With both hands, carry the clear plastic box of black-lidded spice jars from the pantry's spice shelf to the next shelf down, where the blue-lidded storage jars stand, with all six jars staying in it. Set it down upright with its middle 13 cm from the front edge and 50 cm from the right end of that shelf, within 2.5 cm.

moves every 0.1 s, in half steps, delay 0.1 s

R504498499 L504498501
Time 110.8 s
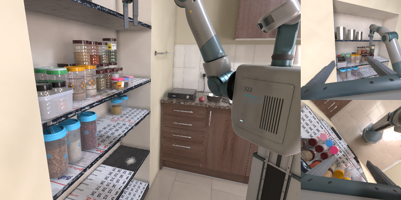C515 R475471517500600500543500410128e544440482 L549465368419507559557484580128e578523278

R504502501 L504502501
R504514501e494518500 L504514499e498520499
R504530501e494534500 L504530499e498538499
R503546499e496550499 L503548499e500554500
R503560499e497554495 L502560501e501566498
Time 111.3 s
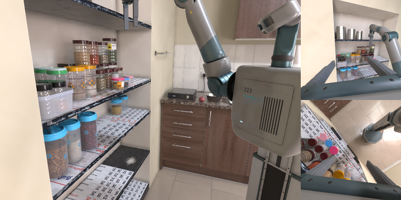C515 R476473517500600500543500410128e544442482 L550468368419507559557484580128e578525278

R503562499e498556493 L502562501e501568498
R504562499e497556495 L504562501e501568498
R504556501e496558499 L504556499e498562499
R504552501e496558501 L504552499e497560501
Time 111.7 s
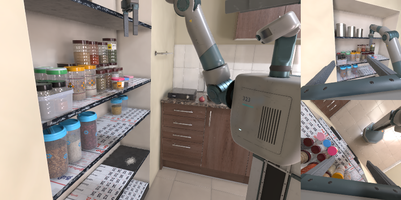C515 R475483517500600500543500410128e545451481 L549478368419507559557483580128e578535278

R504552501e494556500 L504552501e497560501
R504552501e494556498 L502552501e498558499
R502552501e494556498 L502552501e500558500
R503548499e494556500 L503550499e500556500
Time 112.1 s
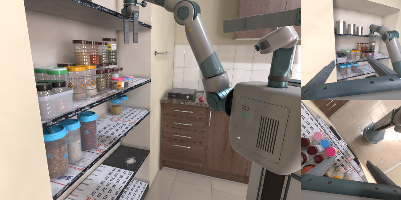C515 R476492517500600500543500410128e545460481 L549487368419507559557483580128e578544278

R503544499e493556502 L504546501e499552502
R504536499e489556507 L504536501e497544503
Re490540505 L504520501
hold
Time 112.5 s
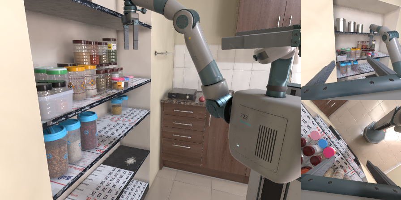C515 R475500517500600500543500410128e544469482 L549495368419507559557483580128e578553278

hold
hold
hold
hold
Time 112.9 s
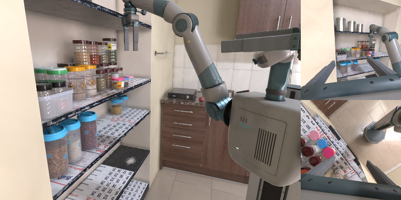C515 R476501517500600500543500410128e544471482 L549496368419507559557483580128e578554279

hold
R494504485501496503460e494500479
R485508468502492507460e493500456
R472514443503486509460e490500427
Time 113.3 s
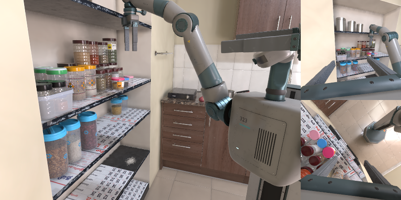C515 R475502516499600500544501410092e544471482 L549496368419507559557484580128e578554279

R462516424502482513460e493500418
R451520406503478516460e500500416
R446522396505474518467e503502408
R441524390504472520500e502508404
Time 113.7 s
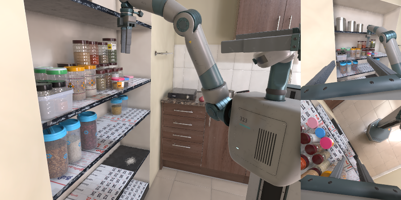C515 R468505503492600502553506416032e544471469 L549496368419507559557483580128e578554279

R440526388504472520500e503510408
R438526385504472520500e498516409
R438526385504472520500e496520410
R438526385504472520500e498522415
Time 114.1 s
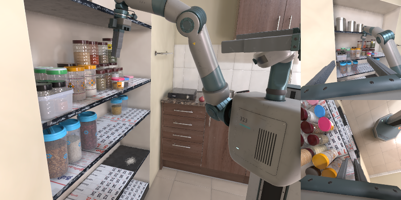C515 R457509484481598502565514425022e545472454 L549496368419507559557483580128e578554279

R438526385504472520500e501520427
R438526385504472520500e501520437
R440526386504472520500e502520442
R438524385504472520500e499522445
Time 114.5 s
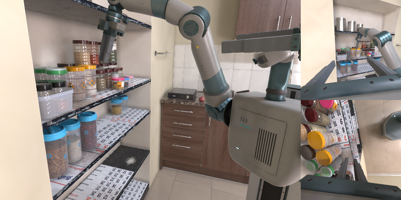C515 R447514465470595501574524437022e545475441 L549496367419507559557483580128e578554279

R438524385504472520500e496522448
R438526385504472520500e493524451
R438526385503472522500
R440524388504472520500
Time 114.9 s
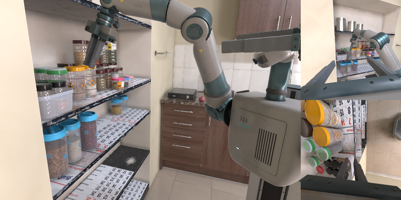C515 R436518445459591498580534451022e545478432 L549496367419507559557483580128e578554279

R443522391502472520500
R450520402503474518500
R456518416501478515500e487518483
R467512434502484513500e488512492
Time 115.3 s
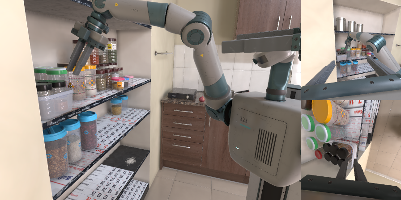C515 R427523427451587493582544464022e543483425 L549496367419507559557483580128e578554279

R477508455501488509500
R487504475
hold
hold
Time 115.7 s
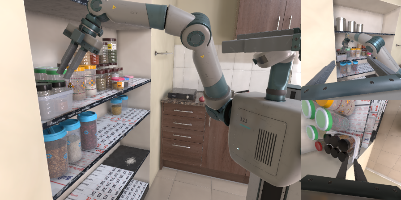C515 R423524419447584490582548470022e542484424 L550496367419507559557483580128e578553279

hold
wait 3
R504498506
R504498508
hold
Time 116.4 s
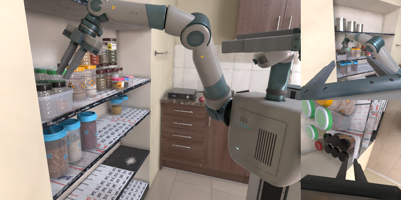C515 R423524419447584490582548470022e542484424 L549496367419507559557483580128e578554279

hold
R503498503
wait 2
R500510506497500495500
R497520510495498490500e468514508
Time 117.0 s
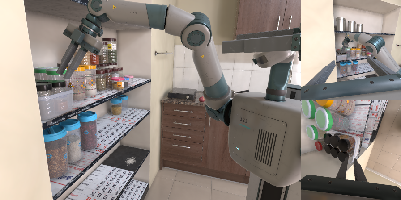C515 R423524419447584490582548470022e542484424 L549496367419507559557483580128e578554279

R494532513492498485500e452522512
R492536512491498482500e446526516
R494540513490498480500e444530517
R494542513490498480500e442532517
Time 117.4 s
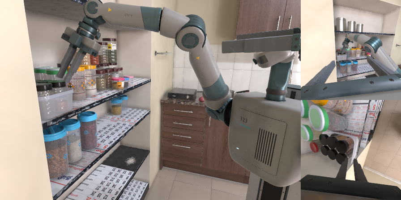C515 R422528420453587487586541470022e537486426 L549496367419507559557483580128e578554279

R494542511489498482500e442532517
R492544510491498482500e444536516
R493544508492498485500e449538509
R493542508494498487492
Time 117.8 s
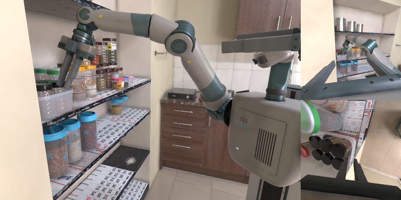C515 R420536422464591481590530468022e529490428 L549496367419507559557483580128e578554279

R494540506495500490500
R494538506496500492500
R494538504497500495500
R494538504497500495500
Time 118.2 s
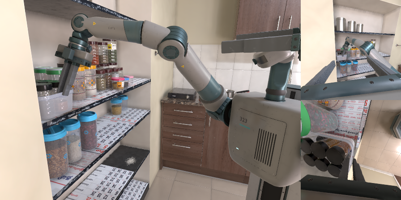C515 R419543423470593478592523468014e523495429 L549496367419507559557483580128e578553279

R494538504
R494536504499500497500
R497524503499500497500
hold
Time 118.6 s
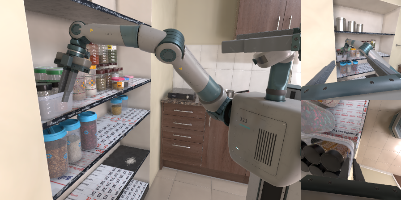C515 R418549423472593477593520468014e521497429 L549496367419507559557483580128e578553279

hold
R503500503500500500486
hold
hold
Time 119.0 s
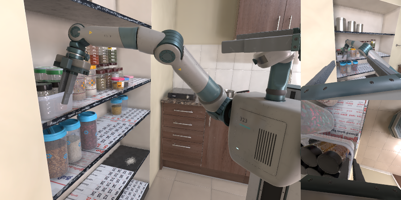C515 R417551423473593477593519468009e520498429 L549496367419507559557483580128e578553279

hold
hold
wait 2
Re498494514
Re500488521
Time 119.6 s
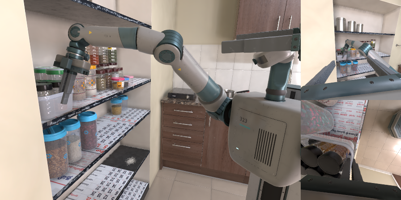C515 R417551423473594477593518468006e520498430 L549496367419507559557483580128e578553279

L501498504500500500460
R516498497 L487504506499498496460
R532498492500500500500 L467510510499494491460
R549498484e535492457 L444516517499492485460
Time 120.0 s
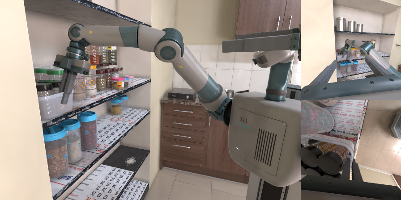C515 R418551423474594477593518468006e521495432 L549496368419507559557483580098e578553279

R561498482499500497500e541492450 L423522523500488481460
R568498478e553488448 L405528528499486477460
R573498477e561480455 L390532529499482472464
R582498480500496500500e572464473 L382534533497482470500
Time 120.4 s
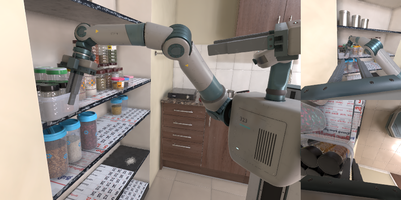C515 R426551420475594476593517468006e528493426 L537500371417516554550478584046e573552283

R588496489500492500500e575450495 L379534534497480470500
R592496503499484502500e575444516 L379536534497480470500
R590496515501478503500e570446525 L379536536499480470500
R585496523501474503500e559460519 L379536536499480470500
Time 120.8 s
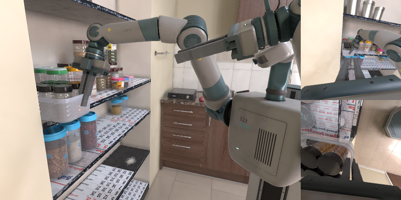C515 R440551417476594475594516471006e541485423 L517506376417532545537471588019e565548291

R577494527499472502500e546468515 L379536536499480470500
R569494529499470502500e533480509 L381538535498480468500
R562494529499468502500e526482511 L383538536498480468500
R555496531499468502500e518488508 L385538538497480470500
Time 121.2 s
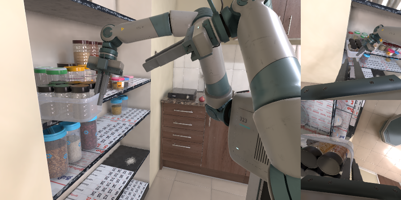C515 R452552421480594472597516485006e550479427 L499511381419545537523467591019e557544303

R552494534499468502500e513492504 L385536543499480470500
R545494538499470502500e504498501 L388538546499480470500
R538494540499472502500e496502499 L393540549499480470500
R526496536499476502500e492502506 L407538552499480472500
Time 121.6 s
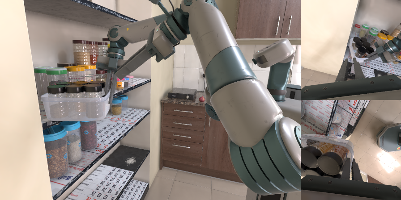C515 R462551427486594468599516505006e553477428 L477519388426562527505465593019e549539317

R518496529499482502500 L423538555497482476500
R513496519 L443534559498486480500
R508494509499496502500 L459532560499488483500
R505494504 L474524555500492487500
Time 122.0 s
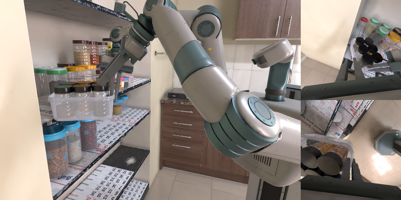C515 R465552432490594467597516517006e553476429 L462526397435574519490467594019e544533334

L484520543501494492500
L492510525499496496500e496492530
Le500492513
L503498503
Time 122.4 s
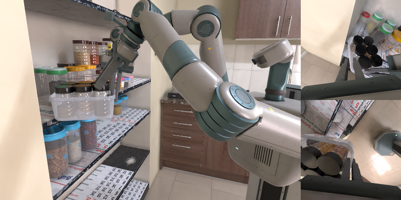C515 R465551433491594467597516518006e553476429 L458530405439578516484468593019e543531344

hold
L504498499
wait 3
R503492497 L507496498
R504492495
L508496496
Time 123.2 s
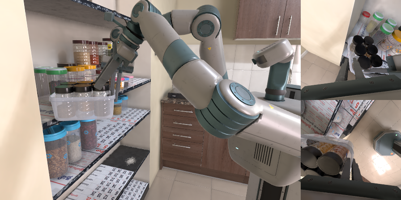C515 R465551433491594467597516518006e553476429 L458530405439578516483468593019e543530345

L507496498
hold
hold
L495510503498500499500
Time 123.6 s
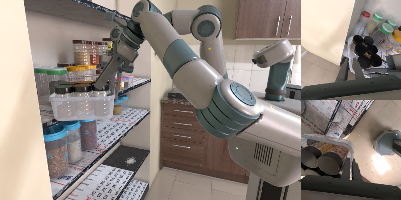C515 R465551432491594467597516517006e553476429 L458530405439578516483468593019e543530344

L485522506494500500500
L479536508490500499500
L476538509487500500500
L478538510487500500500
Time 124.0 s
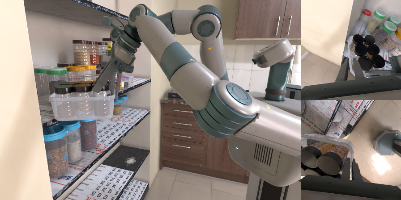C515 R465551432491594467597516518006e553476429 L455534406440579513483471594019e542531346

L481534506489498501500
L485532506491498501500
L488530505494500500495
L491530503494500500500
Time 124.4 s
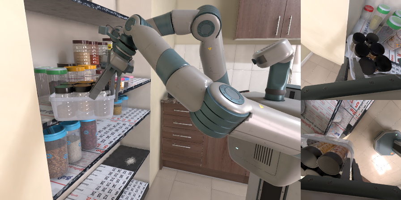C515 R465551432491594467597516518006e553476429 L451540408440579508482477596019e541532350

L491534503494500500500
R503490499 L489534503494500500500
L491526503494500500500
L495516503
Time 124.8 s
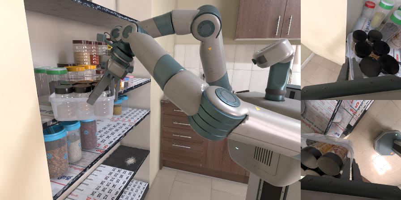C515 R465551432491594467597516517006e553476429 L449546408440580505483481597014e540535352

hold
hold
L504498499500500500486
hold
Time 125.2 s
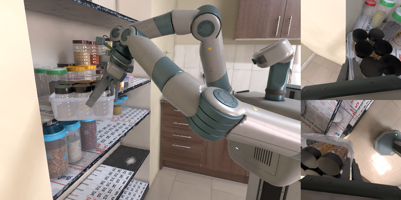C515 R465551432491594467597516517006e553476429 L448547408440580504482482597013e540535353

hold
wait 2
R504490495 L505492504
R504486495 L505486504
R504480495 L505480504
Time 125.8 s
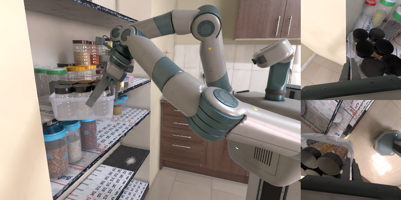C515 R465551432490594468597516517006e553476429 L448548408440580503483483597006e540535353

R506478496 L505478504
R506480496 L505480504
hold
hold
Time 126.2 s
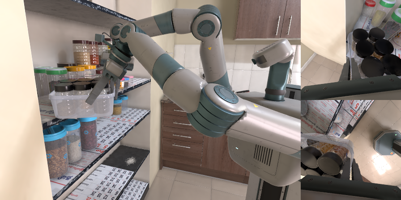C515 R465548433491594468597516517006e553476429 L448545408441581503483483597006e540533354

hold
hold
R520494498499494504500e504502495 L524494504501494503500
R537492502499488504500e515496494 L547492505501488503500e508486475
R561490507499482504500 L576488506501482503500e514474464
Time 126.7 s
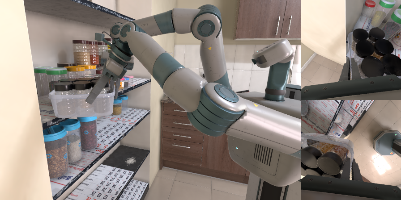C515 R465548433491594468597516518006e554476429 L449545408441581503482483597006e540533354

R577488510497478501500e543476516 L596486508501478503500e522456459
R582492512499476502500e547474524 L602490510503478503500e527448462
R578500513497478501500 L595500512502478501500e526452471
R568524518500484500500 L580524518
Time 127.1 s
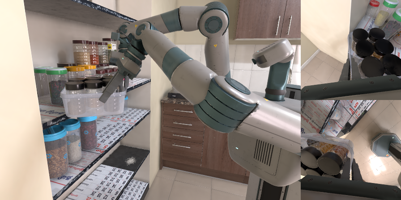C515 R476547435493594466595517528006e561473431 L462544409440580496472483595006e543527348

R558550521 L563552525e507496479
R547578524500500500500 L546580532502500501500e499512479
R540598526499506502500 L532598538502506501500e491528482
R535608528499512502500 L522608543501512503500
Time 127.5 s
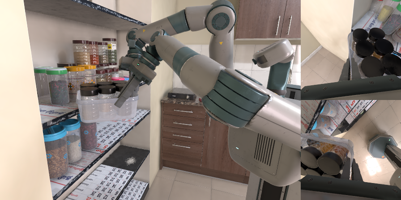C515 R485554439496594466593516533006e566471432 L473551412441580493467483593006e545524344

R531614527497514501500 L515614545503516503500
R526616523497518501500e464512501 L509616543504518501500
R524616518497522501500e457514503 L503618541504522501500
R521616513499526502500e451516501 L500618540502526501500
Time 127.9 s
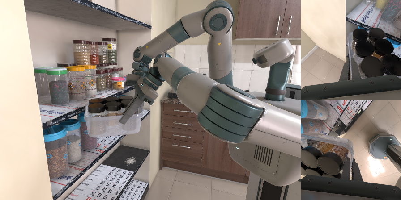C515 R489573444493594467595516525006e562472431 L475570419440580498475483595006e542533342

R520616511499528502500e446518499 L498616539501530503500
R519616506499532502500e439522501 L494616538501532503500
R515616505499536502500 L491616541504536501500
R509612511497538501500 L484610549504538501500
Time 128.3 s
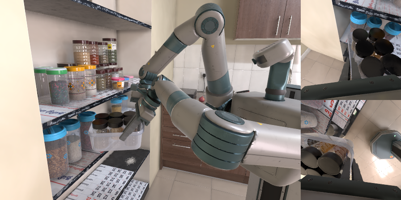C515 R492593447487594468598517510006e555475431 L474590424441580508490484598006e539546339

R502604520498538499500e413544497 L479602558504538501500
R492586537500534500500e410552494 L471584575504534501500
R483566553499532502500e415550502 L467564588503532503500
R475546565501528503500e422540521 L462546597503528503500
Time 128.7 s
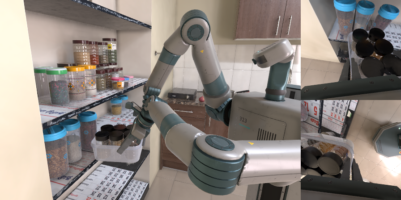C515 R492611450481594471598516488006e541481431 L469608432445581520512483598006e537560339

R471534570499526502500e430532534 L461532601503526503500
R470526566501522503500e436536521 L463524593503522503500
R473524556501518503500e442544504 L468522580503518503500
R476522541501512503500e449544496 L474520559504512501500
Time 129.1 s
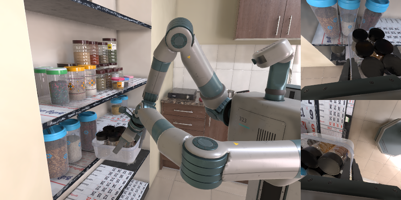C515 R488618462477594474595516473006e529486435 L462616447449581529527483595006e535565352

R481524525501508503500 L481522540502508501500
R483526513e459538495 L486524525
R487526508e463540490 L489524515
R491518501e473532487 L495516509
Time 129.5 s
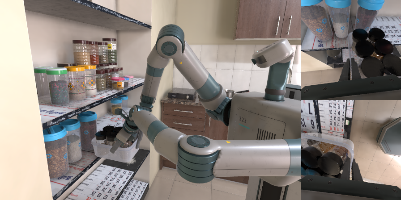C515 R484623468476594476593516467006e522493436 L457620455450581532533483593006e534569360

R496508499e485520489
L505500504503500499500
hold
hold
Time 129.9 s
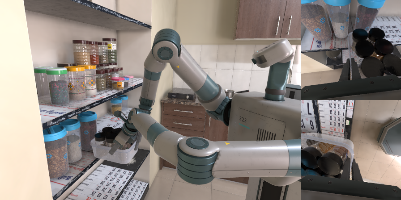C515 R482626468475594476593516467006e519496435 L456622455449580533533483593006e534570361

L505498504501500498512
hold
hold
hold
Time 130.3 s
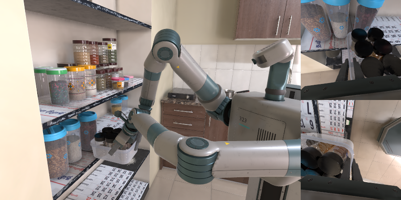C515 R482626468475594476593516467006e519496434 L456623456449580533533483593018e534571361

L505494497
L513482494
L521466488
L530450480
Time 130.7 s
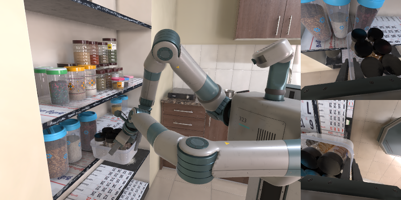C515 R482626468475594476593516467006e519496434 L457621456450580533533483593018e534570361

L533442477
L535444471
R503496503 L538452468501500498540
R508496520 L545464454501500498540
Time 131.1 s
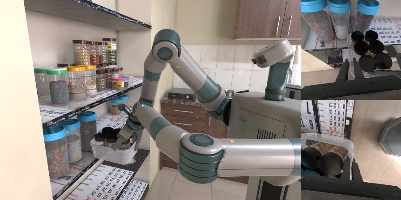C515 R482626468476594476593516467006e519496434 L462613452449580533533483593018e534565355

R517496539 L552476437500500500540
R524494562 L560486419500500500500
R530494575 L565492410
R532492584 L565494410
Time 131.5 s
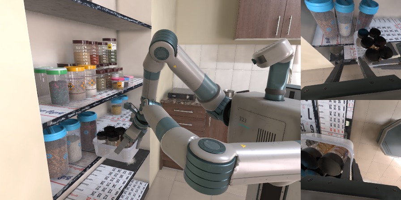C515 R485626475476594475593516468006e516496439 L470609441449580533533482593060e536563343

R532492584503502503500e482498576 L558496418
R531492586e483496579 L546496435
R532494584e487498580 L534496452
R531494586 L521498473
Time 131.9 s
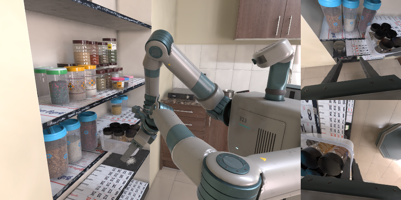C515 R490626489476594476593516468006e513495452 L479608429449580533533482593069e540563328

R527496586 L513498487
R524494588
R520496588
R513496588
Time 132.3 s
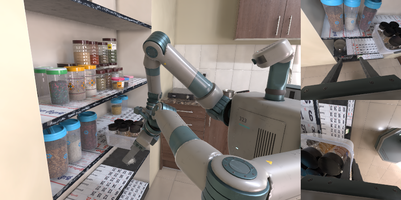C515 R494626503475594476593516468006e511495466 L480608426450580533533482593069e542563324

R507496588e490514575
R501494589e492516569
R492494588e492520565
R484494587503502503500e491524560
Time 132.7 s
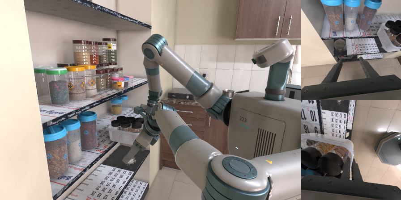C515 R494626518475594476593516468006e509497479 L480608426450580533533482593069e542563324

R475496584e488526555
R467496582e487528553
R461496580e485532546
R458494579e486532544
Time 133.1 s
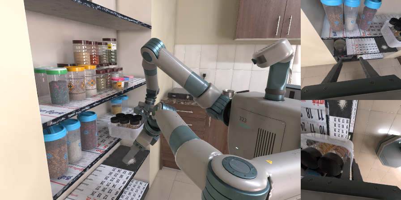C515 R490626532475594475593516467006e507501488 L480608426450580533533482593069e542563324

R459494573e488532542
R465496562e490528537
R473498550502500501512e491524529
R486498531
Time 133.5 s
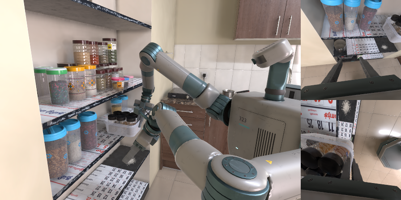C515 R483626543475594475593516467006e505506496 L480608426450580533533482593069e542563324

hold
R499498504
R500496500
R492494504504502506500
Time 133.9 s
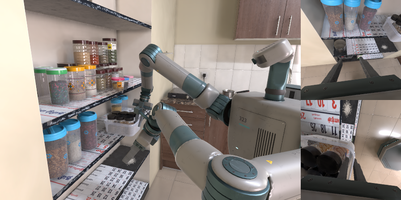C515 R481626547475594476593516467018e505507498 L480608426450580533533482593069e542563324

R482490509508504509500
R472486514512506514500
R467484517513508517500 L503498499
R465484516513508517500
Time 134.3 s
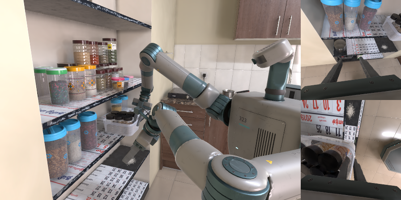C515 R478625548470593481591523466018e505506498 L480608426450580533533482593069e542563324

R465484516513508517500
R463484515515508518500
R462482515517508520500
R462482513517508520500
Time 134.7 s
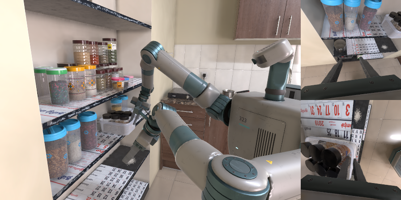C515 R471622551460591490587534464018e507504496 L480608426450580533533482593069e542563324

R462484513517506518500
R462486513515506518500
R463486511515504518500
R465488512515504518500e498500493
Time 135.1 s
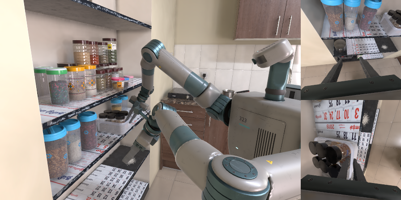C515 R465620553450587500581547465018e508502494 L480608426450580533533482593069e542563324

R467488512516504516500e496502492
R469490511513504513500
R476490509510504509500
R485494506506502506500
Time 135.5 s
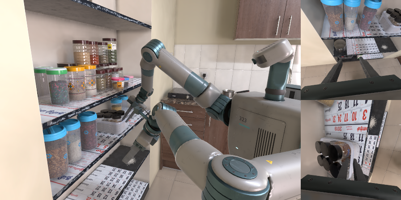C515 R459619555443582508576556468018e508502493 L480608426450580533533482593069e542563324

hold
R501496498501500503500
R503496499
hold
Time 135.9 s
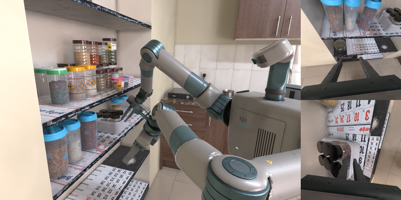C515 R457619556441580510575558468018e507502492 L480608426450580533533482593069e542563324

hold
R511480497
R523464495
R532450493
R541448490
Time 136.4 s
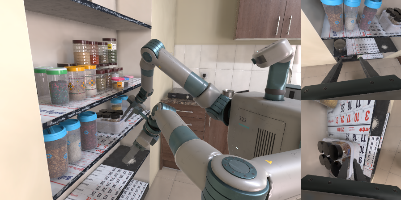C515 R458617556441580510575559468018e508501491 L480609426450580533533482593069e542563324

R551458485e530464485
R564468477500500500540
R582478468500500500540
R598482458500500500540
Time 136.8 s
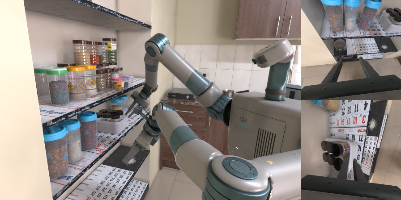C515 R466610554441580510574559468026e513494488 L480609426450580533533482593069e542563324

R602486458500500500514e528468484
R595486459e529470488
R578490468
R559492475
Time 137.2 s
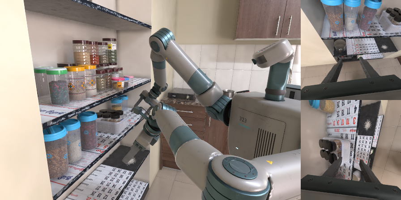C515 R481607547441580510574559468070e518489485 L480608426450580533533482593069e542563324

R535496484
hold
hold
hold
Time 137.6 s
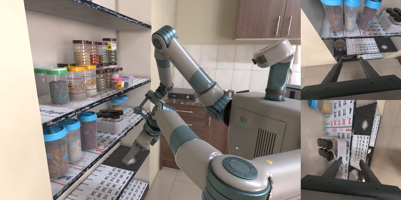C515 R489607544441580510574559468070e520487485 L480608426450580533533482593069e542563324

hold
hold
hold
R503500499
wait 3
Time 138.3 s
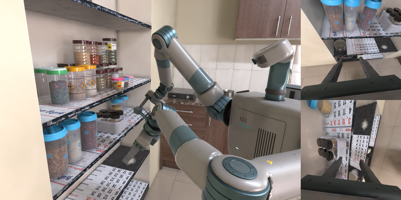C515 R489607544441580510574559468070e520487485 L480608426450580533533482593069e542563324

hold
hold
hold
hold
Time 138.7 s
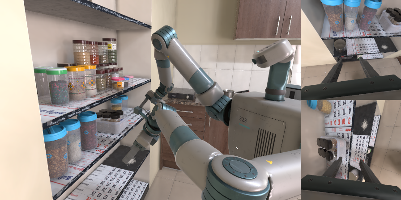C515 R489607544441580510574559468070e520487485 L480608426450580533533482593069e542563324

hold
hold
hold
hold
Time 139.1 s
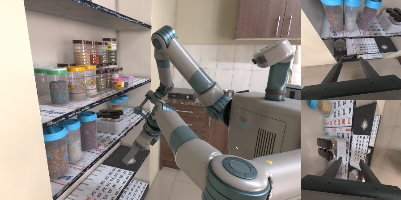C515 R489607544441580510574559468070e520487485 L480608426450580533533482593069e542563324

done
